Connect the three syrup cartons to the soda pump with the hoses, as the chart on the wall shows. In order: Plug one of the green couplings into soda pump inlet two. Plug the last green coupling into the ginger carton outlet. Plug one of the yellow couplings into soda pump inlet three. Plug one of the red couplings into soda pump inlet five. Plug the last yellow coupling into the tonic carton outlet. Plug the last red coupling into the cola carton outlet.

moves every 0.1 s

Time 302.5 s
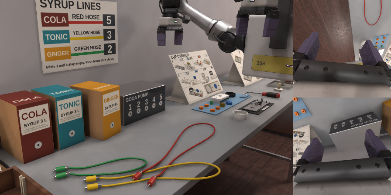C515 R524524545500600499427499432094e533472627 L580509459496600500456498590094e661469438

L500500500500500500460
R500500499499497500500 L500501499500501500460
R499500498499493501460 L499503499499502501460
R499500496498488502460 L498505498499504502500
R499500494497484503460 L498506497498506502460
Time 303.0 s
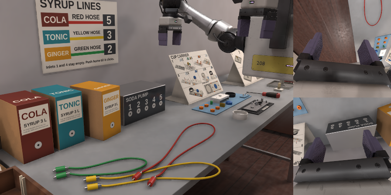C515 R524524544498600496437496423081e532473627 L580511458494600499460498592077e661469437

R498500494497482503460 L498508496498507503460
R498500494497481503460 L497509496498507504460
R498499493497481503460 L497509495497508503500
R498499493497482504466 L497509495497509503500
R498500493498482504500 L497510495497508503500
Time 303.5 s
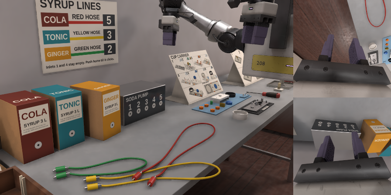C515 R523523540494599490468488406037e531475626 L578516455488599496475501597033e662472435

R499500494498481504500 L497510495496508503500
R498500494498481505500 L497510495496508503500
R498499494498482505500 L497510495496509503500
R498499493498482505500 L497510495496509503500
R498500493498482505500e496507500 L497510495496508503500
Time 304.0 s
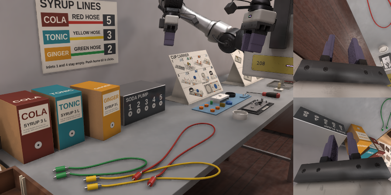C515 R522523536490598484503484401024e529477626 L577521453482598491490508599032e663476432

R498500493498482506500 L497510495496508503500
R498500494498482506500 L497510495496508503500
R498499494499482506500 L497509495495508502500
R498500494499482506500 L497510495495508502500
R498499493499482506500 L497510495495508502500
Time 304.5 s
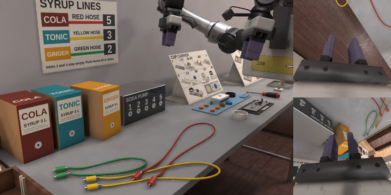C515 R521523533486596477538484409024e528479626 L575527450475596486504516599032e664479431

R499499493499482507500 L497510495495508502500
R499499494499482507500 L497509495495508502500
R498500494499482507500 L497509495495508502500
R498500494500482507500 L498509495495508502500
R498500493500482508500 L498509495495507502500e501501499
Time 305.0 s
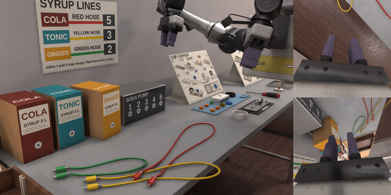C515 R520523530482594471568490428024e527480625 L573532447469593481518526595032e664482429

R498499493500483508500 L498508496495507501500
R499499494500484508500 L497507497495506501500
R499500495500486507500 L498505497496504501500
R499500496500489505500 L499504497497503500500
R499500497500493503500e497504500 L499503498499502500500
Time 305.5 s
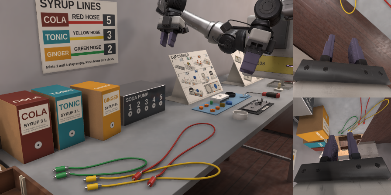C515 R520523527479592466585499447024e527481624 L572535446467591477526533591032e664482429

hold
L500500500
hold
R500500501500500500500
B503500496
B511500487
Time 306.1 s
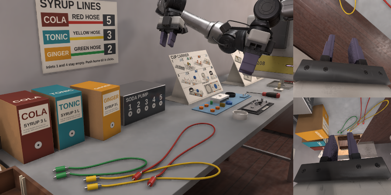C515 R519523527479591466585500448024e526482625 L571535446466591477527532591032e663482428

B523500474
B535501460
B545502449
B553504439
B559507432
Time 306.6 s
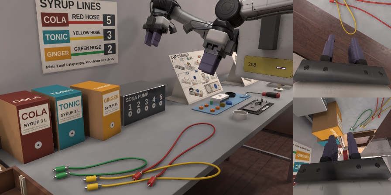C515 R501523535473591470575500434024e526482629 L538535445463591484543532584032e631482413

B563510428
B564514426
B563518426
B559520429
B553521434
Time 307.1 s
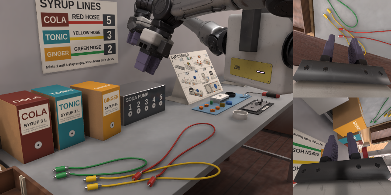C515 R482522545466591478554500416024e531482631 L494535449460591494564533570032e574482394

B545521442
B536519452
B527515463
B517510476
B507505490
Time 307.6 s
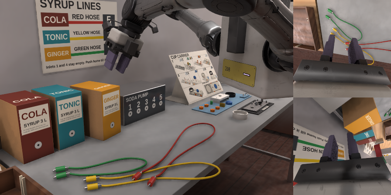C515 R477522551463591483541500409024e538482628 L474535454459591500573533560032e541482388

hold
hold
hold
hold
hold
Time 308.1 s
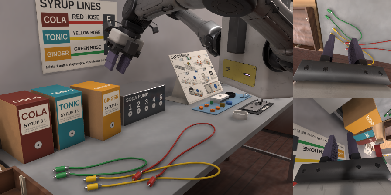C515 R477522551463591483542500409024e538482628 L475535454459591500573533560032e541482388

hold
hold
L496503498498504500500
L493507496495508500500
L489511495493513500500
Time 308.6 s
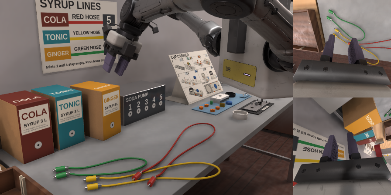C515 R477523551463591483542500409024e538482628 L473537453459591499578535552032e540483388

L487512494492515500500
L486514493491516500500
L486514493490517500500
L486515493490517500500
L486515493491517500500
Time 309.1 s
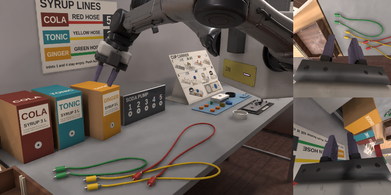C515 R477523551463591483542500409024e538482628 L465545449459591496589541519032e537488389

L486516494491517500500
L486515494491516500500
L486516493490516499500
L487517493490516499500
L487518494491517499500e494507506
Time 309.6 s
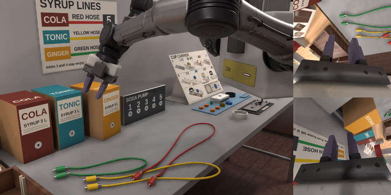C515 R477523551463591483542500409024e538482628 L458554446459591493590540483032e533493392

L487518494491517499500
L487518493490516499500
L487519493490516499500
L487520494491516498500
L488520494491516498500
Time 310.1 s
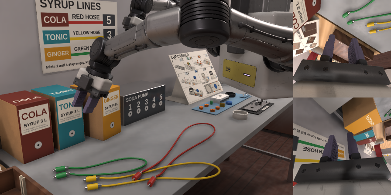C515 R477522551463591483542500409024e538482628 L450564442459590490581531450032e529499395

L488522494490516498500
L488523494490517498500
L488525495491517498500
L489526494491516498500
L490530495490516498500
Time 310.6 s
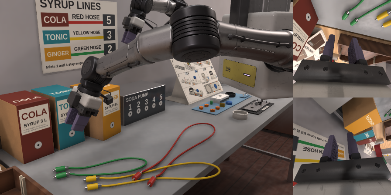C515 R477523551463591483542500409024e538482628 L444577439459590486562517423032e525507399

L490532495490516498500
L492536496491516497500
L493538496491515497500
L495534497493512498500
L498528499495508499500
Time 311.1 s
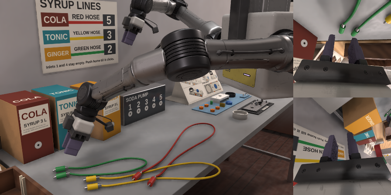C515 R477523551463591483542500409024e538482628 L440596437459590483540501408032e522519405

L500515500498504500500
L500505500
L500500499500500500500
hold
L499501500
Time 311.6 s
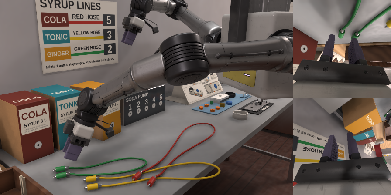C515 R477523551463591483542500409024e538482628 L440599437459589483538500407032e521521406

L494505498
L488511496
L487516495
L490518496
L495517498
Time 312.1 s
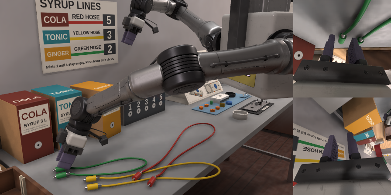C515 R477523551463591483542500409024e538482628 L435606435459590483538500407032e520528410

L498513499
L500506500
hold
hold
L500501500500500500467
hold
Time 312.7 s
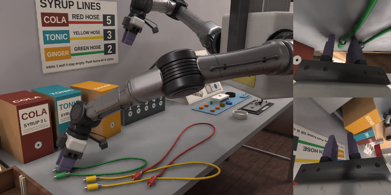C515 R477523551463591483542500409024e538482628 L435608435458589483538500407032e520530411

hold
hold
hold
hold
L500498500
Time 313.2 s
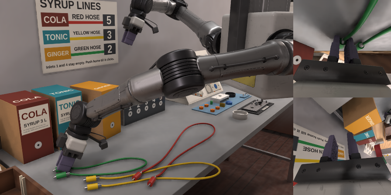C515 R477523551463591483542500409024e538482628 L435608435459589483538500407014e520530411

L500488500
L500474501500501500500e500479495
L502460504500504500500
L504453508500508500500
L508455513500513500500
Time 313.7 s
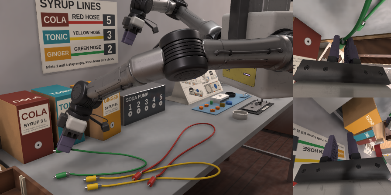C515 R477523551463591483542500409024e538482628 L436591438457589487530500405014e521519407

L511461517500517501500
L513467521500519501500
L516472525500519500500
L520478531500519500500
L524484537500518500500
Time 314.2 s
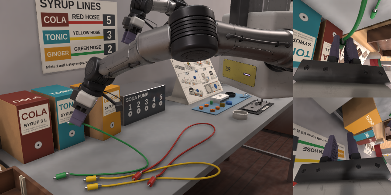C515 R477523551463591483542500409024e538482628 L445575451454589502495500400014e525507400

L528490542500518500500
L530495545500518499500
L531499546500517499500e497492511
L531502546500516499500e495495514
L531505545500515499500e494497516
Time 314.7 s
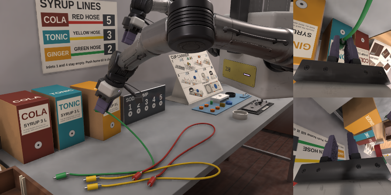C515 R477522551463591483542500409024e538482628 L462574475457589516464500407014e524502404

L532507546500515499500
L531508545500513499500
L531510545500512499500
L531513544500511499500
L531515543500510499500
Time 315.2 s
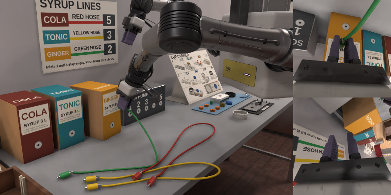C515 R477523551463591483542500409024e538482628 L479579500463590525444500417014e520504416

L530516543499508499500
L529518542499507499500
L529520541500506499500
L527521538500505499500
L521518530
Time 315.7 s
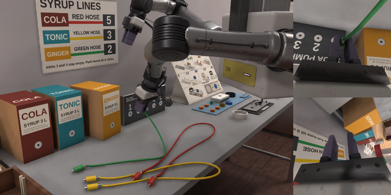C515 R477523551463591483542500409024e538482628 L494590521468591528435500424014e516511434

L515513521500501500500
L508507510
hold
hold
L499500500
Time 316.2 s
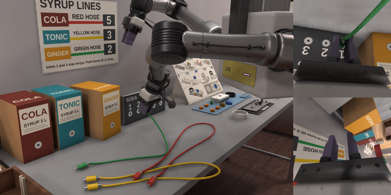C515 R477523551463591483542500409024e538482628 L497592525468591528435500424014e515514439

hold
L501501502
L503503507
L504506513e500504515
L505509520501500501500e500507519
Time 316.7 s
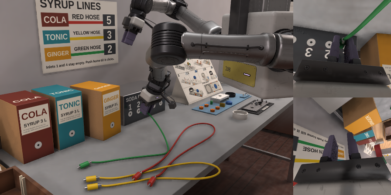C515 R477523551463591483542500409024e538482628 L498594529468590528435500424014e515515442

Re500500500 L504510523e501512521
L501509523501500501500e500519517
L498507519e501524511
L495502513
L494501508500499501500
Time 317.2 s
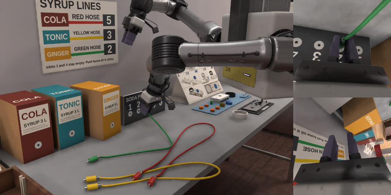C515 R477522551463591483542500409024e538482628 L497598539467590529435500424014e516523450

L495500505
L496500503
L497500503
L496499504501500500500
L495499504501500501500
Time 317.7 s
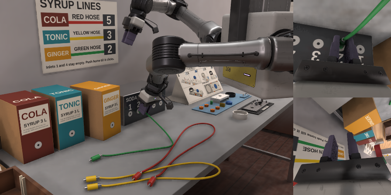C515 R477523551463591483542500409024e538482628 L495598541466590529435500424014e516524452

L494498505
L492498506e501505500
L491497507502500502500e500510500
L490497508e500511500
L490497509e501510499
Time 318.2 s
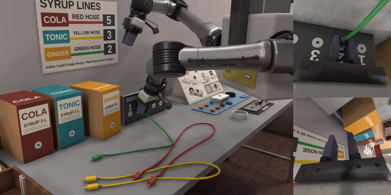C515 R478523550463592483542500409024e538483628 L494598542466589529435500424014e516527452

L492496507e501505501
hold
L494497505
L496498503501500501500
L499499501
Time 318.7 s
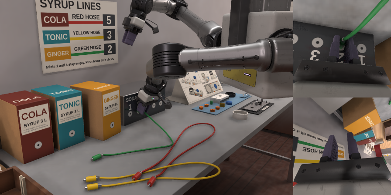C515 R477523551463591483542500409024e538482628 L494598542466589529435500424014e516528452

L501500500500500500500
hold
L501500499
hold
hold
L501500499500500499517
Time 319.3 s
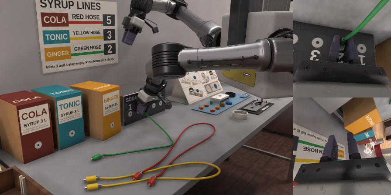C515 R477522551463591483542500409024e538482628 L494598542466589529435500424014e516528452

hold
hold
hold
hold
hold
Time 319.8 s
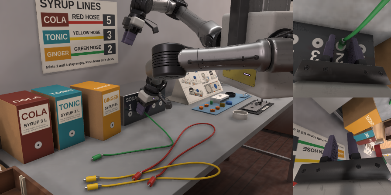C515 R477523551463591483542500409024e538482628 L494598541466590529435500424031e516528451

hold
hold
R499501499 L501497499
R497504494500498500500 L506488494
R494507489500497500500 L509478487500498500500
R491510483500496501500 L507472474500494501500
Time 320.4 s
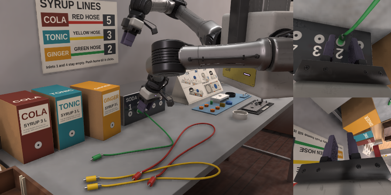C515 R476524549464591482544500410024e536480626 L496593539466590529436500423031e516525448

R488512480499494501500 L503472465500489500500
R486515477499493501500 L494481461500485500500
R485516475499493501500 L486491462500482500500
R485516474499493501500 L482496463500481500500
R486516474499493501500 L481497463500481500500
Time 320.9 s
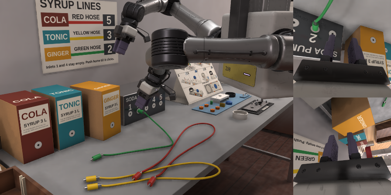C515 R468532536465591477554500416024e526476616 L493584519459589518460500408031e515518433

R485517474500493501500 L481499462500481500500
R485517474500493502500 L482500463500481500500
R485516474499493502500 L482500463499481500500
R485516474499493501500 L482500463499481500500
R486516475499492501500 L482501463500481500500
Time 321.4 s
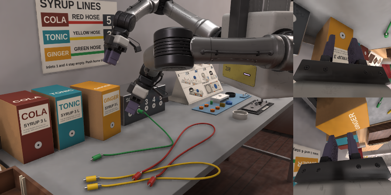C515 R460541522466590472565500424024e514475603 L483584499455589503494500400031e517517421

R486516475499493501500e480510480 L482502462500481500500
R487514478499494501500 L483504463500481500500
R489513481499495501500 L483504463500481500500
R492509486499496500500 L483504463500482500500
R495507490499497500500 L483505463500482499500
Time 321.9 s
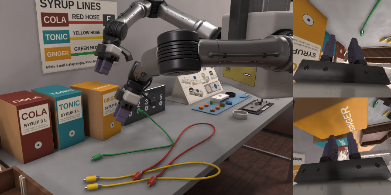C515 R454549511469589467573500431024e505480593 L473585479457589487529500404031e519518412

R497503495 L483505464500481499500
L484507464500481500500
L484512465500482500500
L486518468500484500500
R500500500 L490521478500489500500
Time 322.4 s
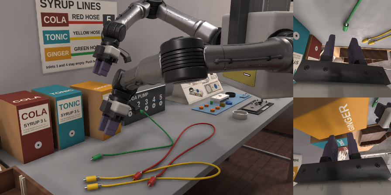C515 R453549509469589466574500432024e505480592 L464591460465590474559500420031e521523406

L496521490500494500500
L499514497
hold
hold
hold
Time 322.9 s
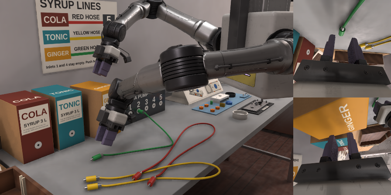C515 R453549509469589466573500432024e505480592 L463597457466590472564500423031e521526406

hold
L496507497501500498500
L492515494503500496500
L491520493504499496500
L492521494503499497500
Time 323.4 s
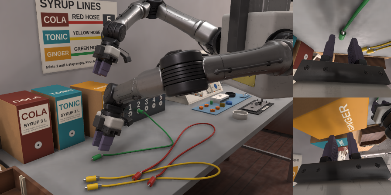C515 R453549509469589466573500432024e505480592 L461602455470592475564500423031e522530406

L496519497501500498500
L499514500
L500507500
hold
hold
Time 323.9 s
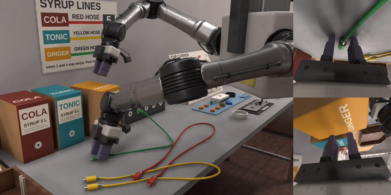C515 R453549509469589466573500432024e505480592 L459608454472593476564500423031e522534408

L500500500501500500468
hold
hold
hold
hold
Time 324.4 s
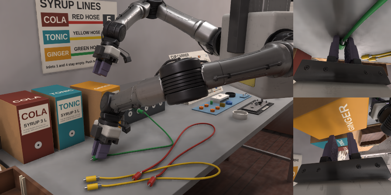C515 R453549509469589466573500432024e505480592 L459608454472593477564500423015e522534407

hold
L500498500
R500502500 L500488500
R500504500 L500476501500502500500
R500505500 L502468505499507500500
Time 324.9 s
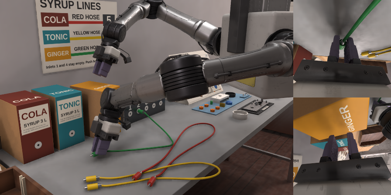C515 R453550509469589466573500432024e504481592 L460603454471593477563501423015e522531406

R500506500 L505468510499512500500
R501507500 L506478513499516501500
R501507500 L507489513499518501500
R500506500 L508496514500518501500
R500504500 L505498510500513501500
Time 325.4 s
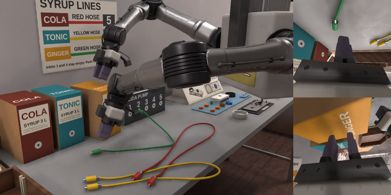C515 R453554509469589466574500432024e504482592 L463593461465592485539500408000e522524403

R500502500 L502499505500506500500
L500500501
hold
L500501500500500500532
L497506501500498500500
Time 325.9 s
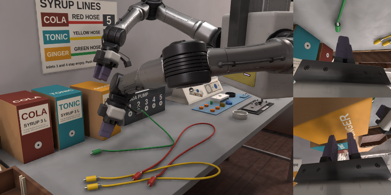C515 R453554509469589466573500432024e503482592 L463593462464592487534500406000e522524403

L493512502500495499500
L490519503501493498500
L489523503501493498500
L491523502501494499500
L494521501501496500500
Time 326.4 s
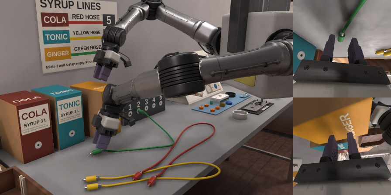C515 R453554509469589466573500432024e503482592 L458604463468593485544500410032e520531410

L497516500500498500500
L499512500
hold
L500502500
L500500500500500500468
hold
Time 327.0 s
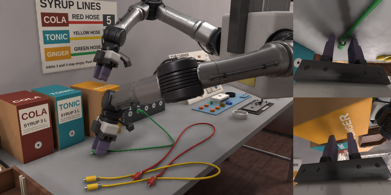C515 R453554509469589466573500432024e503482592 L458608463468593484545500411032e520535412

hold
hold
hold
hold
L500499500
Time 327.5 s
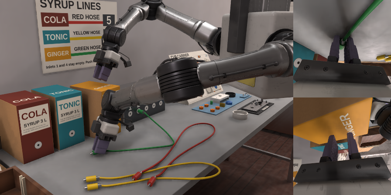C515 R453554509469589466573500432024e503482592 L458608463468593484545500411014e520535412

R500501500 L500488500
R500503500 L501476501500502500500
R500504500 L503468504500507501500
R500503500 L506468507500513501500
R500503500 L509477510499517501500
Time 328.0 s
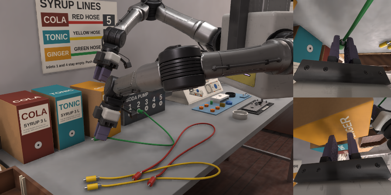C515 R453555509469589466573500432024e503482592 L460595466465593488532500405014e521527408

R500503500 L510489512499518501500
R500503500 L511496512500518501500
R500502500 L511497512500519501500
R500502500 L510498512500519501500
L510498512500519501500
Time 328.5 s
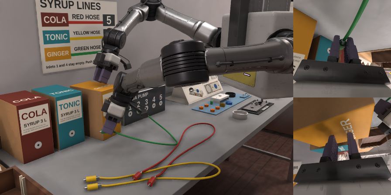C515 R453557509469589466574500432024e503483591 L465593472461592501498500400014e522524405

R500502500501500500500 L510499512500519501500
L511499512501518501500
R500503500 L511500512501518501500
R500505501 L511500512500519501500
R500506500 L511500513500519501500
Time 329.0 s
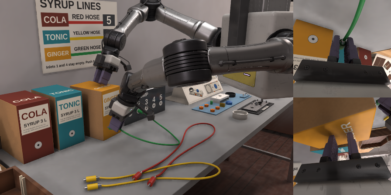C515 R453559509469589467573500432024e502483591 L471592479462591515463500407014e523523403

R500505500 L510499512501517501500
R500506500 L509500509501514500500
R500508500 L507500506500511500500
R500509500 L504500503500506500500
hold
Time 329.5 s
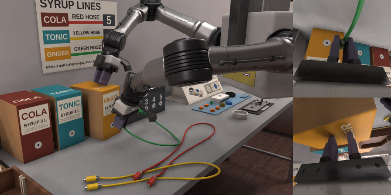C515 R453559509469589466574500432024e502483591 L474592483465591523446500416014e523523402

hold
hold
hold
L502501499
hold
L502500499
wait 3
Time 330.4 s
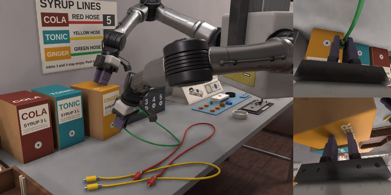C515 R453559509469589466574500432024e502483591 L475592483465591523446500416014e523523402

L502504506
L503508513500500501500
L504511519
L502511521501500501500
L499510520
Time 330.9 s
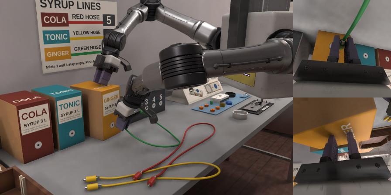C515 R453559509469589466574500432024e502483591 L475596490464590523446500416014e521526408

L496507517
L494504512
L494502507
L495500504
L496500502
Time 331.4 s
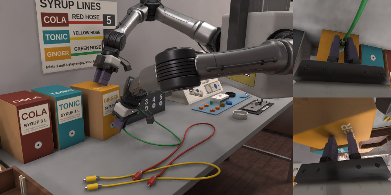C515 R453559509469589466574500432024e502483591 L472598496463590524446500416014e519529414

L497500503500501501500
L497500503
L495499503501500501500
L494498504
L493498504
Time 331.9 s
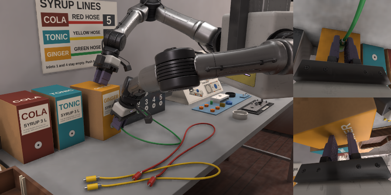C515 R453559509469589466574500432024e502483591 L471598497463590524446500416014e519529416

L492498505501500502500
L490497506
L490497506502500503500
L492497505
hold
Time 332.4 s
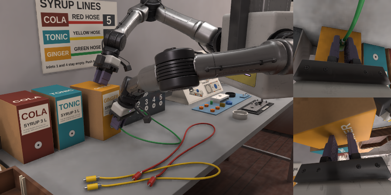C515 R453559509469589466574500432024e502483591 L470598498463590524446500416014e518529417

L494497504501500502500
L497498502501500501500
L499499500500500501500
R500509500 L501500499500500500500
L502500499
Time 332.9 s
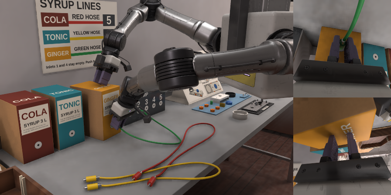C515 R453559509469589466574500432024e502483591 L470598498463590524446500416014e518529416

hold
hold
L501500499
hold
hold
hold
L501500499500500500517
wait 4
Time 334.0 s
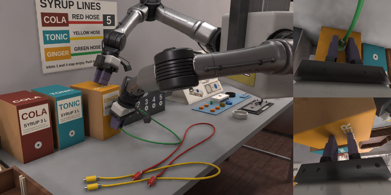C515 R453559509469589466574500432024e502483591 L470598498463590524446500416024e518529416

hold
hold
L501501500
R500506500 L504497498
R500498500 L509488494
R501488501 L512478486500499500500
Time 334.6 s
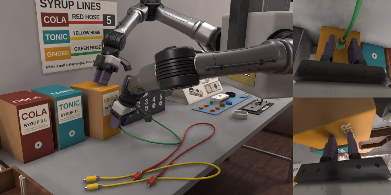C515 R453558509469589467574500432024e502483591 L471596496463590524446500416031e519527414

R502475504 L513471477500495500500
R505469510500503500500 L510472467500491500500
R511471518500506500500 L503481457500487500500
R515475525501507499500 L498490451500484500500
R516478529501508499500 L494496449500483500500
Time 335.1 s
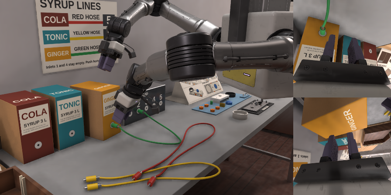C515 R458544517467589469569500427024e511477599 L475584477459589517462500407031e525519398

R516479530501508499500 L492499449500483500500
R517480530501508499500 L491501449500482500500
R517480530501509498500 L492502449500482500500
R517480531501509498500e524503527 L492504450500482499500
R517480531501508499500 L492506450499482499500
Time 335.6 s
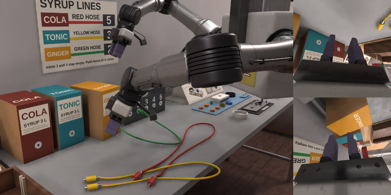C515 R467533533464590476556500417024e524475614 L471585450456590503494501400031e534519383

R517480530501508499500 L492507450499482500500
R517481529501508498500 L493510450500483500500
R515482527501508498500 L493516454500484500500
R513484524501507499500 L494521463500487500500e506508493
R510488519501505499500 L496523478500492500500e502508498
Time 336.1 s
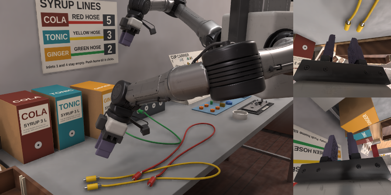C515 R475523548463591482544500410024e536479625 L467592425457590490524501403031e540522375

R506492512501503499500 L499519490e500509500
R502496505 L500510497500499500500e500506501
R501499502500501500500
R500500500
hold
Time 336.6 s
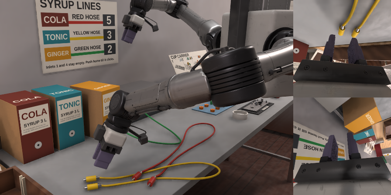C515 R477521551463591483541500409024e539480628 L466597423458590489527501404031e541525375

hold
hold
L498499501
hold
hold
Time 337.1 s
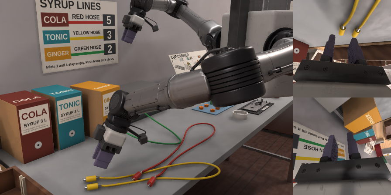C515 R477521551463591483541500409024e539480627 L466597423458590489527501404031e540525376

L500500501
hold
hold
L496506499
L491514497
L490520497
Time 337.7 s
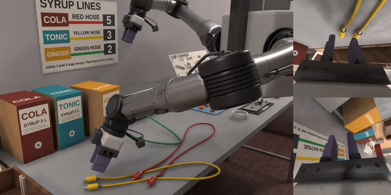C515 R477521551463591483541500409024e539480627 L463601422458590489527500404031e539527377

L491522498500499500500
L494520498
L498514500
L500508500
hold
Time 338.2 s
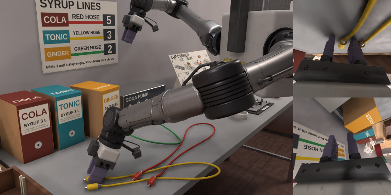C515 R477521551463591483541500409024e539480627 L461608422458590488528500404031e538532380

hold
L500500500500500500468
hold
hold
hold
hold
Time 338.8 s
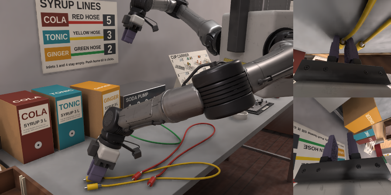C515 R477521551463591483541500409024e539480627 L461608422458590488528500404014e538532380

hold
L500499500
L499489501500501500500
L497477503500502500500
L488472512500507500500
L478475525500513501500
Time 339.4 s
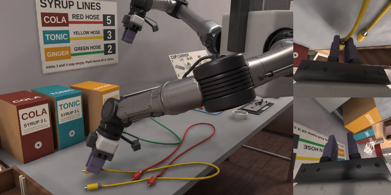C515 R477521551463591483541500409024e539480627 L459601424457590490523500403014e537528380

L471483534500517502500
L471492537499519502500
L481496541500519501500
L496495547500519500500
L513493548500517500500
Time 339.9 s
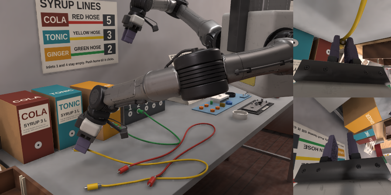C515 R477521551463591483541500409024e539480627 L449595445455589505489500401014e528527392

L526491547500514500500
L535491544500512499500
L539492541500510499500
L541493539500509499500
L542493537500508498500e495490508
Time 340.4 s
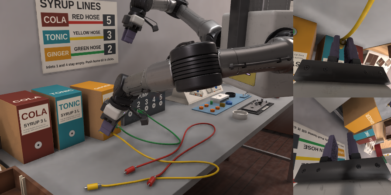C515 R477521551463591483541500409024e539480627 L467591469457589514468500405014e526523395

L543492535500507498500e495489508
L543492533499506498500e495494510
L536493527500505499500e495497511
L527496520500504499500
L516497511
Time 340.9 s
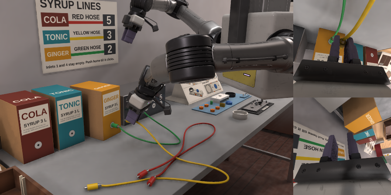C515 R477521551463591483541500409024e539481627 L487587484461590518458500409014e524520400

L506499504
hold
hold
hold
hold
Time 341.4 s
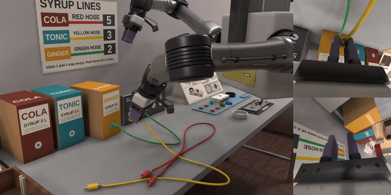C515 R477521551463591483541500409024e539481627 L489587485462591518458500409014e523520401

L500501500
hold
hold
hold
B498499497
B492495485
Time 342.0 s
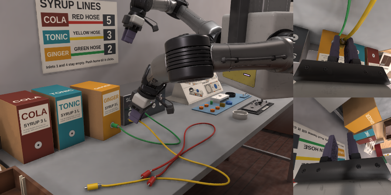C515 R477521551463591483541500409024e539481628 L488587485462590518457500410014e523520401

B483488467
B475482451
B470477441
B469475439
B473476444
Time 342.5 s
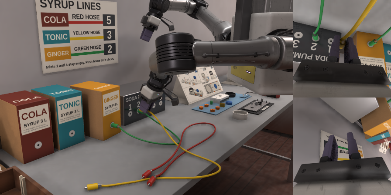C515 R499521586460591490524500403024e574481649 L499587519466591525442500419014e518520429

B480480455
B489487473
hold
hold
hold
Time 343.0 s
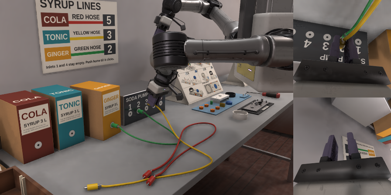C515 R512521602460591494516500401024e592481659 L505587535468591528435500424014e516520445

hold
hold
hold
hold
hold
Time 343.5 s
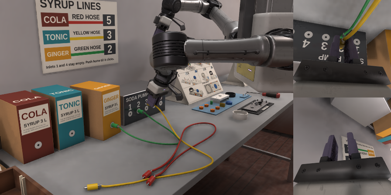C515 R511521601460591494516500401024e591481659 L505587535468591528435500424014e516520444

hold
L502506506
L505512513
L506517520500500501500
L506518523
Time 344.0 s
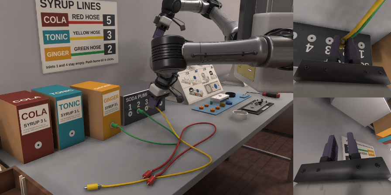C515 R511521601460591494516500401024e591481659 L507592540467590528435500424014e516524450

L503517523501500501500
L499514521
L496509516
L494504511
L495501506
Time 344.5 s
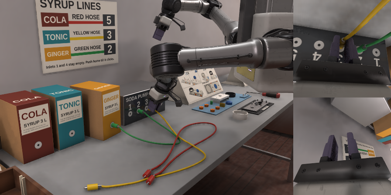C515 R511521602460591494515500401024e591481659 L506598550467590528435500424014e516529460

L496500503
L496499503
L496499504
L495498505501501501500
L494498506
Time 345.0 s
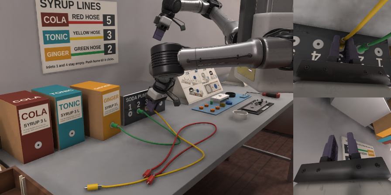C515 R512521601460591494516500401024e591481659 L504598551467590528435500424014e516529461

L492498507502500502500
L491497508
L490497509
L489496510
L492497508502500502500
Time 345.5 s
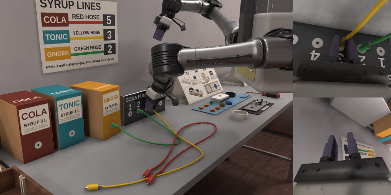C515 R512521601460591494516500401024e591481659 L503598552467590528435500424014e516529462

hold
L494497506502500502500
L496498504501500501500
L499499502
L501499500500500500500
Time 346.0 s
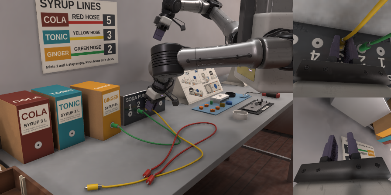C515 R512521601460591494515500401024e591481659 L503598552466590529435500424014e516529462

hold
L501500500
hold
hold
L501500500500500500514
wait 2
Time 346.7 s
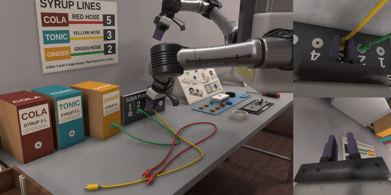C515 R511521602460591494516500401024e591481659 L503598552466590528435500424014e516529462

hold
hold
hold
L501498499
R497503498500499500500 L505489494
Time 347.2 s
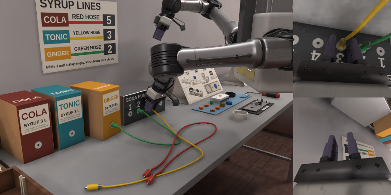C515 R511521602460591494516500401024e591481659 L504598552466590528435500424028e516529462

R494507495500498500500 L510478487500499500500
R492511492500497500500 L512472474500494499500
R490513491500497501500 L512471464500489499500
R488516490500496501500 L506481459499484499500
R487518488500495501500 L500491458499481499497
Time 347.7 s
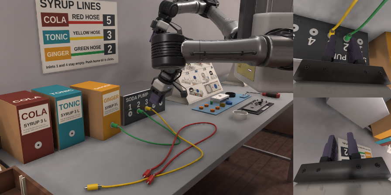C515 R507527597460591492521500402024e586479656 L509585537464590523447500415028e516521449

R485518488500495501500 L497497459499480499500
R485518488500495500500 L496498460499481499500
R485519488499495500500 L496499460500481499500
R485519487499495501500 L497499460500480499500
R485519487500495501500 L497500459499480499500
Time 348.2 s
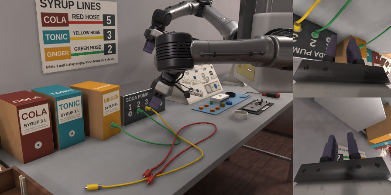C515 R499537591460591487530500405024e575478652 L507584515459591509481501402025e519520433

R485519488500495501500 L497500460499481499500
R486518488500495501500 L496500460500481499500
R487517489500496501500 L497500460500481499500
R489515490500496501500 L497500460500480500500e512498473
R491512492500497500500 L497501460500480500500e513497474
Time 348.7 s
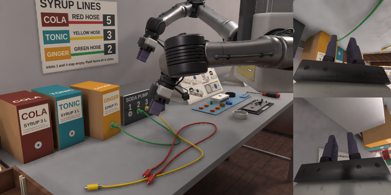C515 R491547584460590484538500408024e565478646 L505584494460592494517500401025e525520418

R492509494500497500500 L497502460500481500500
R494507495 L497502460499481500500
R497504497 L498502460499481500500
L498503460500481500500
L498504460500481500500
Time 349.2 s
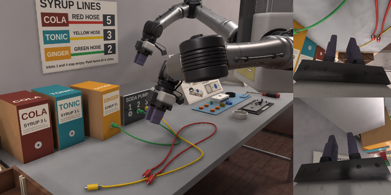C515 R489550582460590483541500409024e562479644 L504585472465592480551501414025e533521403

L497504460499480500500
L497503461499480500500
L497503461499481500500
L498504460499481501500
L498505460499481501500e518500482
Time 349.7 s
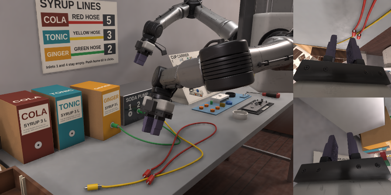C515 R489550582460590483541500409024e562479644 L503587450474591468578500438025e543523392

L498510462500481500500e516500485
L498515465500483500500
L499521475499488500500
L500522487499493500500
L500515496
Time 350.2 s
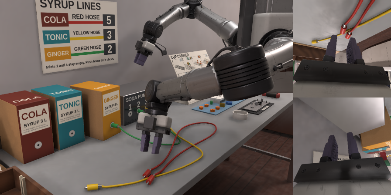C515 R489550582460590483541500409024e562479644 L502596435484591461592500460025e549525387

hold
hold
hold
hold
L498507495500501500500
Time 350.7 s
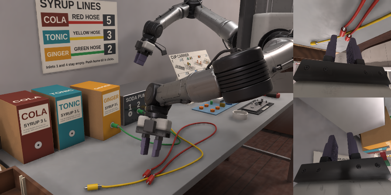C515 R489550582460590483541500409024e562479644 L502597435484591461592500460025e549526387

L496515490
L496521488500501500500
L496522491500502500500
L498519495
L499513499
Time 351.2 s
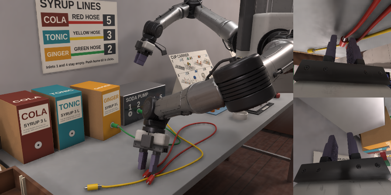C515 R489550582460590483541500409024e562479644 L500608430483591462591499458025e550530387

L499506500
L500502500
hold
L500500500500500500475
hold
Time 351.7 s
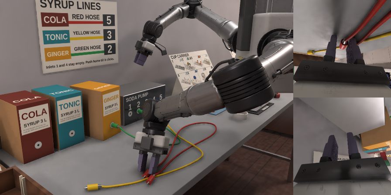C515 R489550582460590483541500409024e562479644 L500608430483591462591500458025e550531387

hold
hold
hold
hold
L500498500
R500502500 L500487500
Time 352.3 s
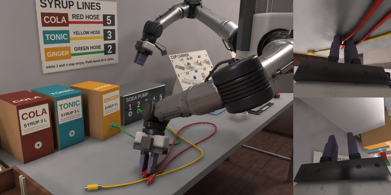C515 R489550582460590483541500409024e562479644 L500608430483591462591500458014e550531387

R500504500 L500474501500501500500
R500506499 L500461504501504500500
R500506499 L501454507501509500500
R500506500 L501455510500513500500e506478494
R500507500e498506502 L501461513500516499500e504480497
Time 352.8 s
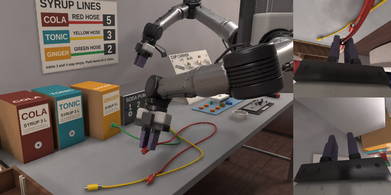C515 R489553582460590483541500409024e561480644 L500588433478591465585500447014e553522384

R500508500e498507503 L501464515501518499500e504483497
R500509500e498505502 L502465516501519499500
R500508500e497502499 L502467516501519499500
R500510500 L502469518500519499500
R500510500 L503473522500518499500
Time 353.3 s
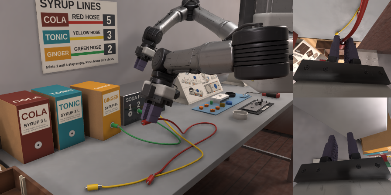C515 R489557582460590483541500409024e559482644 L501570442469592475562500421014e555514383

R500511500 L504477525501518500500
R500511500 L505481529501518500500
R500511500 L505484531500518499500
R500510500 L505487534500519499500
R500509500 L506490536500519500500e484491515
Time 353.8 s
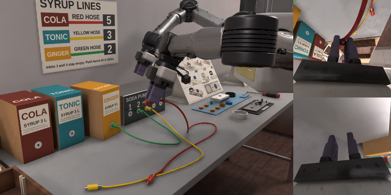C515 R489563582460590483541500409024e557484644 L504560458463592488531500405014e550509387

R500509500 L508493539500519500500e482490517
R500509500 L508495541501518500500e480490522
R500509500 L508497543501518500500e479494522
R500508500 L508499544500519500500
R500507500 L509502546500519500500
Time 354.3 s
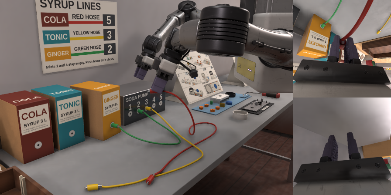C515 R489568582460590483541500409024e555486643 L508557480461592501497500400014e538505399

R500506500 L509504548500518500500
R500506500 L510506550500518500500
R500505500 L510509552501518500500e476500539
R500504500 L511512552501518500500e477504543
R500504500 L511515552501516500500e479507545
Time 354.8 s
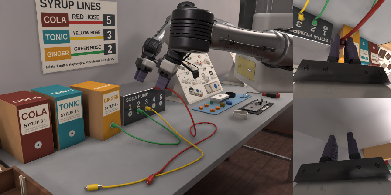C515 R489571582460590483541500409024e554487643 L514561507463592514464500407014e525506420

R500504501 L510518551501514501500e481512546
R500503501 L510521550500513501500
R500501500 L510523548501512501500
R500502500 L510527546501510500500
R501504500 L510530545501509500500
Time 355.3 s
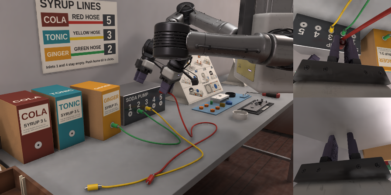C515 R488572582460590483541500409024e553488643 L519573534467592523443500418014e516514445

R500505500 L509531544501507501500
R500506500 L508532541501505501500
R500505500 L507532537501504501500
R500507500 L506527529501503501500
R500509500500499500500 L504520520
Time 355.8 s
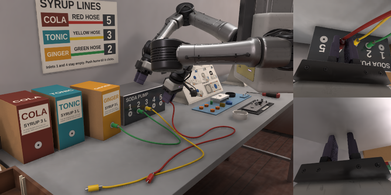C515 R488574582460590482541500409024e553489642 L523590555468591527435500424014e516527466

L502511509
R500510500500500500500 L501504501500500500500
hold
hold
hold
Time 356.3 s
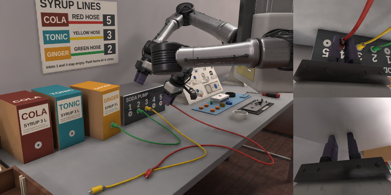C515 R488574582460590482541500409024e553489643 L524592558468591528435500424014e516529469

hold
hold
L501500498
hold
L501500498
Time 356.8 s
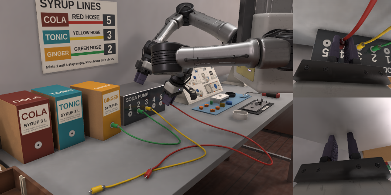C515 R488574582460590482541500409024e553489643 L524592557468591528435500424014e516529469

hold
hold
hold
L504505508
L507510518
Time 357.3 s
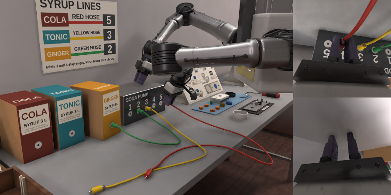C515 R488574582460590482541500409024e553489643 L524594560468591528435500424014e516529470

L506512525
L502511525
L498508520
L495503513
L494501507
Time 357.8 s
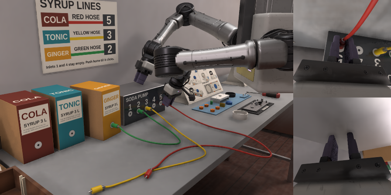C515 R488574582460590482541500409024e553489643 L524598571468591528435500424014e519533481

L496500503
L497500502
L497499502
L495499503
L494498504501500501500
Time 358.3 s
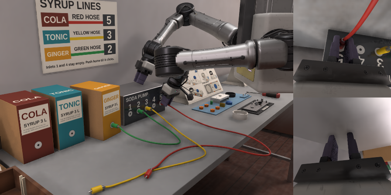C515 R488574582460590482541500409024e553489643 L522598572469591527435500424014e519533482

L493498505
L492498506502500502500
L491497507
L491497507
hold
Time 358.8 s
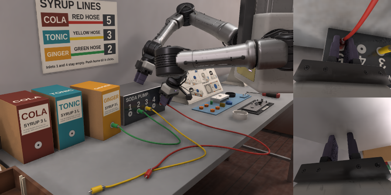C515 R489574582460590482541500409024e553489643 L521598573469591527435500424014e519533483

L492497506502500503500
L494497504502500502500
L497498502501500501500
L499499500
L501500498500500500500
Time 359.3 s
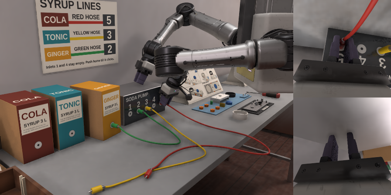C515 R489574582460590482541500409024e553489643 L521598573468591528434500425014e519533483

L502500498
hold
hold
L502500498500499500517
hold
hold
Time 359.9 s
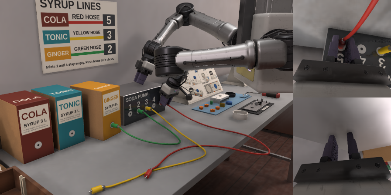C515 R489574582460590482541500409024e553489643 L521598573468591528435500424023e519533483

hold
hold
hold
R500506500 L503495496
R500501500 L508486492
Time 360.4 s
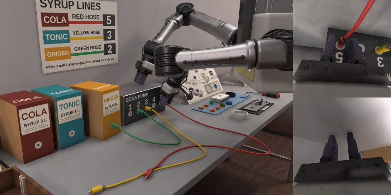C515 R489574582460590482541500409024e553489642 L522596571468591527435500424031e519533482

R500493500 L513478484500498500500
R500483500 L516472475500494500500
R500475500 L514475468499489499500
R499471500 L509485465499485499500
R500469500 L506494464499483499500
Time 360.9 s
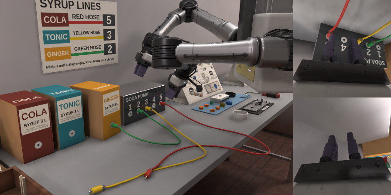C515 R488562582460590482541500409024e557484643 L529585556464591521449500414031e516525473

R500469500 L504498465500482499500
R503472504500501500500 L503501465500482499500
R507476512500503500500e518497512 L502503465499482500500
R511484519500504499500 L503504466499482500500
R514492525500505499500 L503504466500482500500
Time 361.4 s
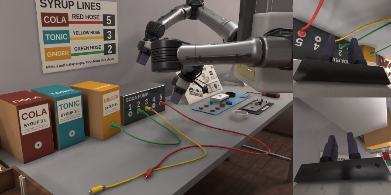C515 R492550588460590484537500407024e565481648 L530585538460591508480500402031e515526462

R515498527500506500500 L503504465500482500500
R516500526500506500500 L503505465499482500500
R514501524501506499500 L503505467499483500500
R512501522501505499500 L503505468500484501500
R510501517500504500500 L502505472500486501500
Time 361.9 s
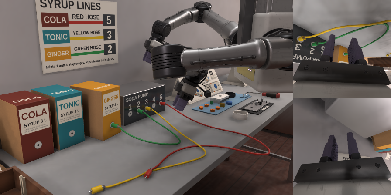C515 R499550601459590488527500404024e578485657 L532588520459591496512500401031e516529451

R508501513500503500500 L502504478500489500500
R505500508 L501502486499493500500
R501500504500501500500 L500501494
L500501499500499500500
hold
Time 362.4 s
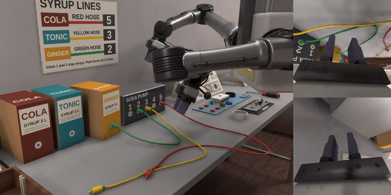C515 R501550604458590489525500403024e582488659 L532588515459591492521500402031e517530446

L500500500
hold
R500500500
L499500501
L499500502
hold
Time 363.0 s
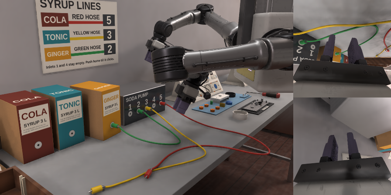C515 R501550604458590489525500403024e582488659 L532588515459591492520500402031e517530446

hold
hold
B501502501
B506508505
B513515511
B520523517
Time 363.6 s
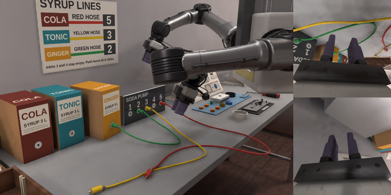C515 R496550598459590488527500404024e577488656 L529588509459591491523500403031e515530442

B526531522
B533537526
B538541530
B542544533
B546546535
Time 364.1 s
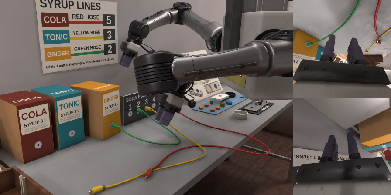C515 R469550562460590484537500407024e545488630 L511588478461591486533500406031e505530411

B549546536
B551545536
B550543535
B549539534
B546534531
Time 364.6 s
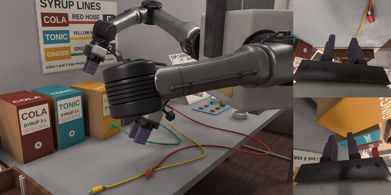C515 R437550517463590479549500413024e504488595 L490588439463591481545500411031e494530372

B541530528
B535525523
B529519519
B521512513
B512507508
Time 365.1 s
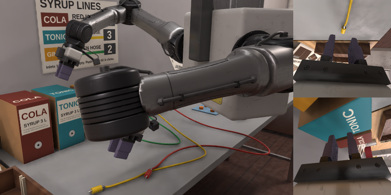C515 R420550492464590476555500417024e480488572 L479588418464591479552500414031e487530350

hold
hold
hold
hold
hold
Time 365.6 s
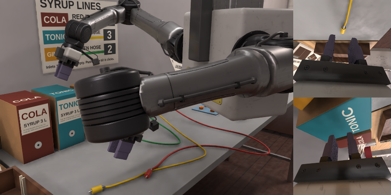C515 R421550492464590476556500417024e479488571 L479588418464591479552500414031e487530348

hold
hold
hold
hold
hold
L495505496
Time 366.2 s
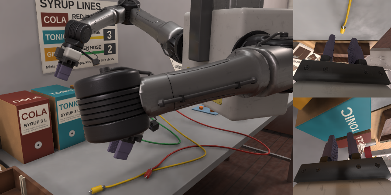C515 R421550492464590476556500417024e479488571 L479588418464591479552500414031e487530348

L489511491500499500500
L484516487
L482519485500499500500
L482523485500499500500
L483525487500498500500
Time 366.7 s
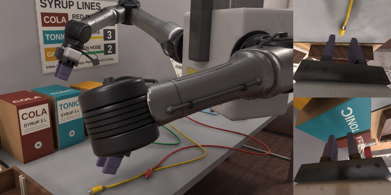C515 R421550492464590476556500417024e479488571 L471597412465591478553500415031e491534343

L489525491
L495523496
L498517499
L500512500
L500506500
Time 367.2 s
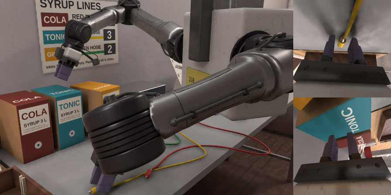C515 R421550492464590476556500417024e479488571 L468608409465591477554500416031e492540343

hold
hold
L500500500500500500468
hold
hold
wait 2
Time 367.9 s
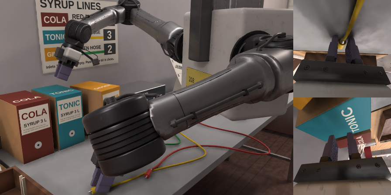C515 R421550492464590476556500417024e479488571 L468609409465591477554500416015e492540343

hold
hold
hold
R500500499 L500493500
R499500497 L499481501500501500500
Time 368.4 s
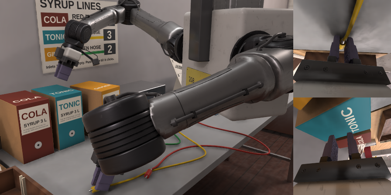C515 R421550492464590476556500417024e478488571 L468606409465591477554500416014e492539343

R498501495500499500500 L496471505500504500500
R498503496 L491466513500510500500
R499506497500499500500 L487471520500515500500
R499507498 L485483524500517500500
R499508499 L484492526500518500500
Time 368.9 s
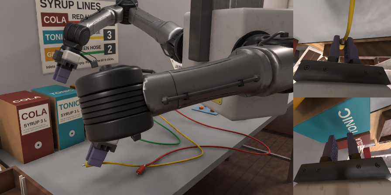C515 R420552490465590476557500418024e476487569 L462593418461591486533500406014e488529346

R500507499 L484495526500519500500
R500506499 L485496525500519500500
R500506499 L485497525500519500500
R500506500 L484498525501518500500
R500505500 L484499525501518500500
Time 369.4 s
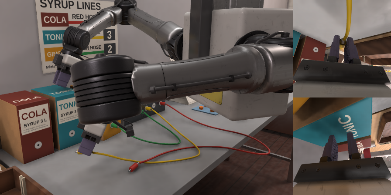C515 R420556490465590476557500418024e475488568 L453592432459591500499500400014e484526354

R500504500 L485499525500518500500
R500503500 L486499525500519500500
R500503500 L485500526500519501500
R500502500 L485500525501519501500
R500502500 L485500525501518500500
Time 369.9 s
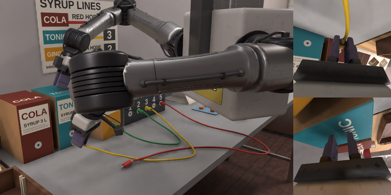C515 R420557490465590476557500418024e475488568 L445592446461591515465500406014e481525362

R500504500 L485501524500518500500
R500506500 L486501525500518501500
R500506500 L487501525500518501500
R500506500 L488501521500516500500
R500508500 L491501515501512500500
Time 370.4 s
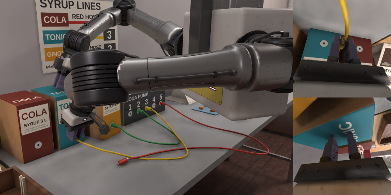C515 R420559490464590476557500418024e474489567 L438592458467591526437500422014e479525372

R500509500 L495501509501508500500
R500510500 L498500503
hold
hold
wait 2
L502500499
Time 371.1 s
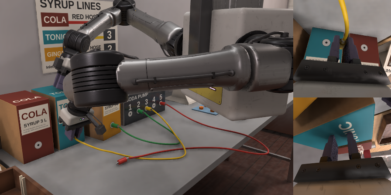C515 R420559490465590476557500418024e474489567 L437592460468590528434500425014e478526373

L503501499
hold
hold
hold
hold
R500509500 L505505508
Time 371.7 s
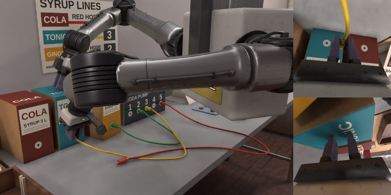C515 R420559490465590476557500418024e474489567 L437593460468590528434500425014e478526373

L508509517499500500500
R500508500 L507512525
L503512526
L499509521
R500507500 L495503513
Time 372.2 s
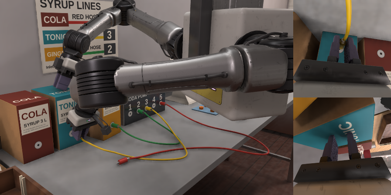C515 R420559490465590476557500418024e474488567 L439598472468591527434500425014e477530385

L494500506
L496500504
L497500503
L497500503
L496499503501500501500
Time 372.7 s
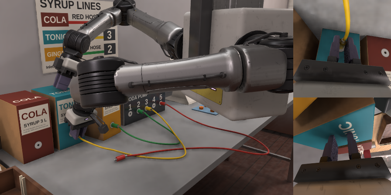C515 R420559490465590476557500418024e474488567 L437598475469591527434500425014e477531388

L495499504
L494498505
L493498506
L492498507502500502500
L491497507
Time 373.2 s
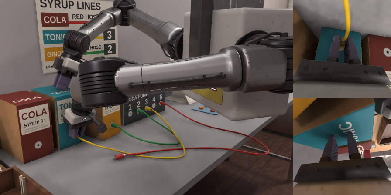C515 R420559490464590476557500418024e474489567 L435598476468591528434500425014e477532390

L493497505
hold
L495498504
L498498502501500501500
L500499499
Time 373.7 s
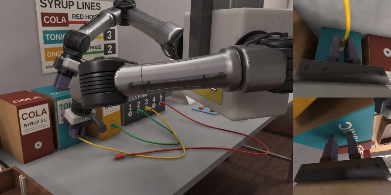C515 R420559490464590476557500418024e474489567 L435598476469591528434500425014e477532390

L502500498500500500500
L503500497
hold
hold
L501501499500500500500
hold
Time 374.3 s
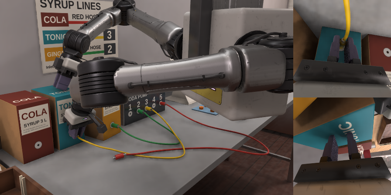C515 R420559490465590476557500418024e474488567 L435598476468591528434500425014e477532389

hold
hold
L501500499499500499513
hold
L501501499500500500500
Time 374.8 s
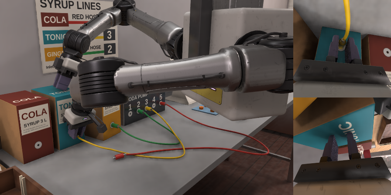C515 R420559490465590476557500418024e474488567 L435598476469591528434500425022e477532390

hold
hold
hold
R500505500 L503496497
R500501500 L509487493
R500495500 L516478488500498500500
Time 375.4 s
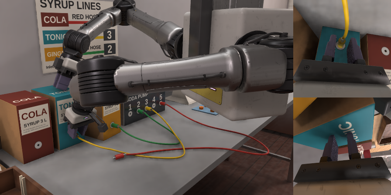C515 R420559489465590476557500418024e474488567 L437596474468591528434500425027e477530387

R500488500 L523472484500493500500
R497483498500499500500 L526474484500489500500
R493482492500498500500 L526483487500485499500
R489484486500498501500 L524492490500483499497
R486490483499497501500 L522497493500482500500
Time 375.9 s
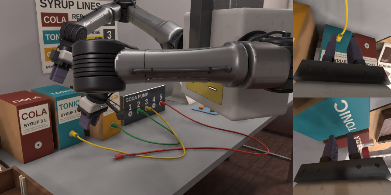C515 R417551486465590475558500419024e474484565 L450585467463591521452501412027e477521379

R484496481499496501500 L521500493499482500500
R483499480499496501500 L521501494499482500500
R483499479499496501500 L521501494500482500500
R483500479499496501500 L522502493500483500500
R483500479499497501500 L522502493500483500500
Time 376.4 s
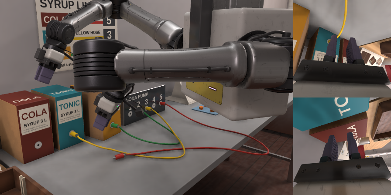C515 R408550475466589471564500424024e466481554 L461585463458591507483500401024e477521381

R484500481500497501500 L521502493500482500500
R485500483500497501500 L521503494500482499500
R487500485499497501500 L522504494500483499500
R490500488499497501500 L522504493500483500500
R493500491 L522505493500482500500
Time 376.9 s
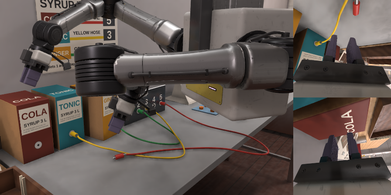C515 R401550467466589468569500427024e460481545 L473587459459591494516500401024e477525385

R495500494 L522508494500482500500
R497500497 L521513494499483500500
L518518495499486500500
L512522496500491500500
L506519498500496500500
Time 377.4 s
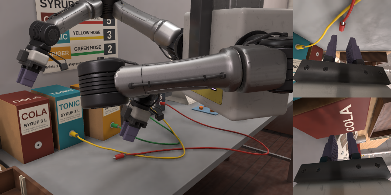C515 R399550465466588468569500428024e459481543 L483594457462591482542500409024e477533389

L502511499
R500500500500499500500
hold
hold
hold
hold
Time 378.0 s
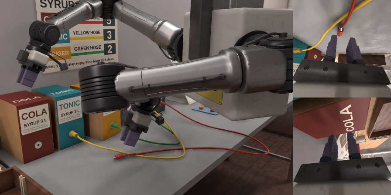C515 R399550465466588468570500428024e459481543 L484597456462591482543500410024e477534389

L499500501
L498500501
hold
hold
L500500500500499500500
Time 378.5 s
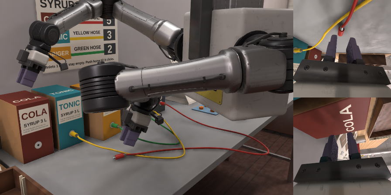C515 R399550465466588468570500428024e459481543 L483597457462591482543500410024e477534389

hold
L497504498501500498500
L492509496502500497500
L488514494502499496500
L487517493502499496500
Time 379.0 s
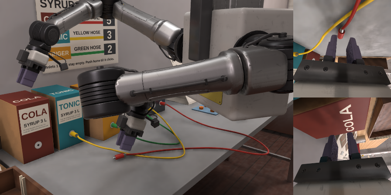C515 R399550465466588468570500428024e459481543 L479602455467593483544500410024e478536386

L491517496502499497500
L497517499
L502514501500500499500
L504509502
L503504502
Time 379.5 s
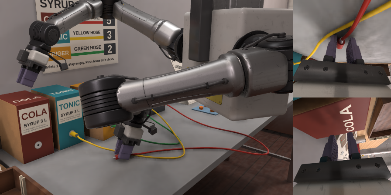C515 R399550465466588468570500428024e459481543 L479609455469594484545500411024e479541385

hold
hold
L501500500500500500475
hold
hold
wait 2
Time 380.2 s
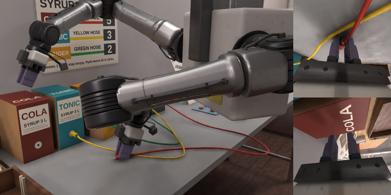C515 R399550465466588468570500428024e459481543 L479609455469594484545500411015e479541385

hold
hold
R500502500 L500490500e500498499
R500504500 L499477500500501500500
R500506500 L492469500500506501500
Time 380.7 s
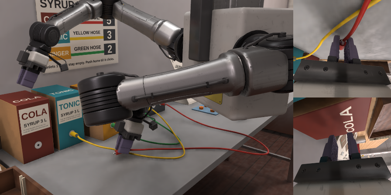C515 R399551465466588468570500428024e459481543 L479602455469594485543500410014e478539384

R500506500 L483467500500512501500
R500507500 L477475501499516501500
R500507500 L475486502499518501500
R500507501 L476494502500519501500
R500507500 L475496501500519501500
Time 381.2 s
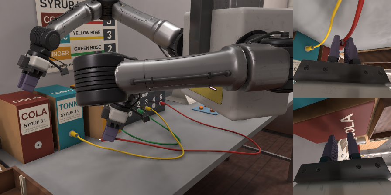C515 R399554465466588468570500428024e458483543 L466593456464593495513500401014e477528380

R500506500 L475498501500519502500
R500505500 L475498501500519502500
R500504500 L476498502501519501500
R500503500 L476499502501518501500
R500503500 L476499501500518502500
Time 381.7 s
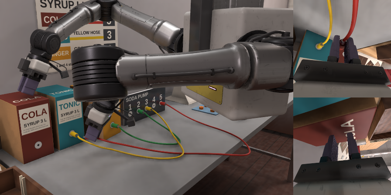C515 R399557465466588468570500428024e457483542 L453592456462592509478500402014e478524375

L476500501500519502500
R500503500 L476500502501519501500
R500505500 L477500502501519501500
R500506500 L477500501501518501500
R500505500e498505500 L478500501501518501500
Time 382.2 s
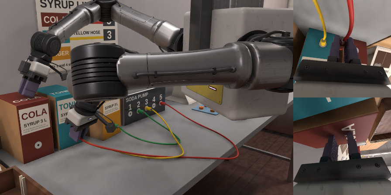C515 R399559465466588468570500428024e457484542 L440592457465591523446500416014e478523373

R500507500 L481500501501515501500
R500509500 L486500501500511501500
L493501500500506501500
hold
L501500499
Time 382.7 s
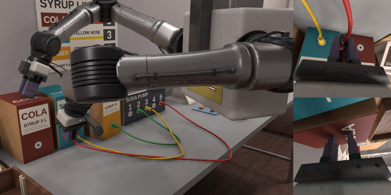C515 R399559465466588467570500428024e457485542 L435592458468590528435500424014e478524373

hold
hold
hold
hold
L502500499
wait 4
L500501498
L494504493
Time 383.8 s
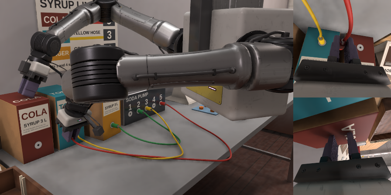C515 R399559465466588468570500428024e457485542 L435592457468590528435500424014e478524372

L486507488
L477509483
L473510481
L472510483
L474508488499500500500
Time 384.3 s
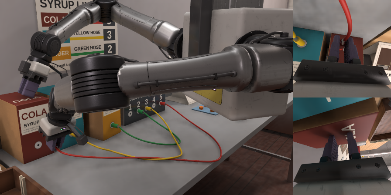C515 R399559465466588468570500428024e457485542 L423597449468591528435500424014e479528371

L480505496
L487503502
L493501503500500500500
L496500503
L497500503
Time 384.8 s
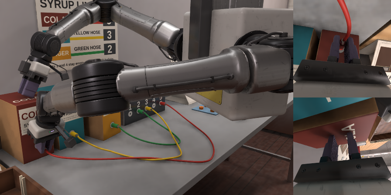C515 R399559465466588468570500428024e457485542 L416598450468591527435500424014e478531375

L497500503
L495500503501500501500
L494499504
L494499505501500502500
L492498506
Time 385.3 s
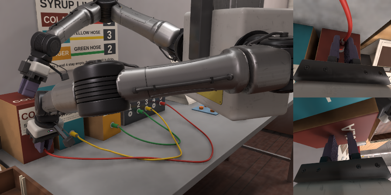C515 R399559465466588467570500428024e457485542 L415598450468591528435500424014e478532377

L491498507
L491497507
L492497506502500503500
hold
L495498505502499502500
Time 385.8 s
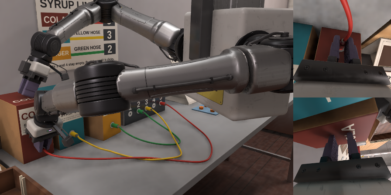C515 R399559465466588467570500428024e457485543 L414598451468591527434500425014e478532379

L497499503501499501500
L499500500
L501500499500500500500
L502500498
hold
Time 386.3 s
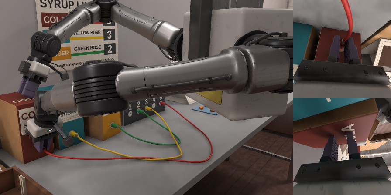C515 R399559465466588467570500428024e457485542 L414598451468591527435500424014e478532378

hold
L502501499500500500518
hold
hold
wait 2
L501500499
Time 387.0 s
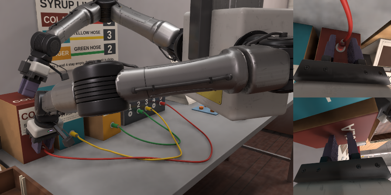C515 R399559465466588468570500428024e457485542 L414599451468591527435500424032e478532378

L502499498
R502503502 L506492495
R504495504 L511484491
R507484506 L516475487499500499500
R508474507 L519469484499500499528
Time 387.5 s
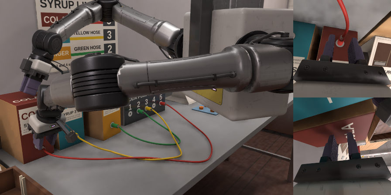C515 R401556466467589468569500428024e458484544 L419592447468591527435500424032e479526371

R508469508 L520465482499500499500
R509468508 L521464481
R509471508 L521465482499500498500
R507475507 L520469483
R505480506 L516475487
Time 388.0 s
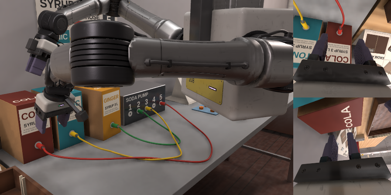C515 R405540471466588467569500428024e466479551 L430574438470592525435500424060e483512357

R504486504 L511482491
R503493502 L505491495
L502497499
hold
R499500500
hold
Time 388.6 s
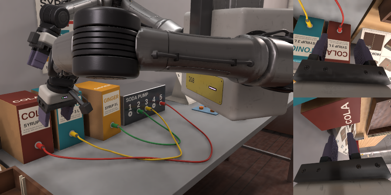C515 R407536472466588468570500428024e467478553 L433569435470592525435500424060e485509353

hold
L499500500
L498500500
hold
hold
hold
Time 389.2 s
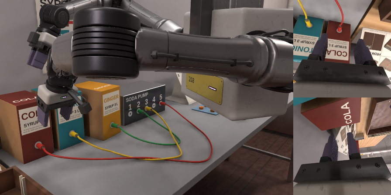C515 R407536472466588468570500428024e467478553 L432569435470592525435500424060e485509354

hold
hold
hold
hold
hold
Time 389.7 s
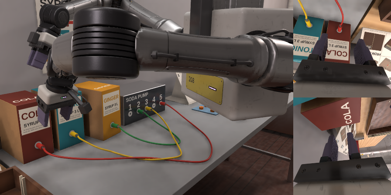C515 R407536472466588468570500428024e467478553 L432569435470592525435500424060e485509354

done
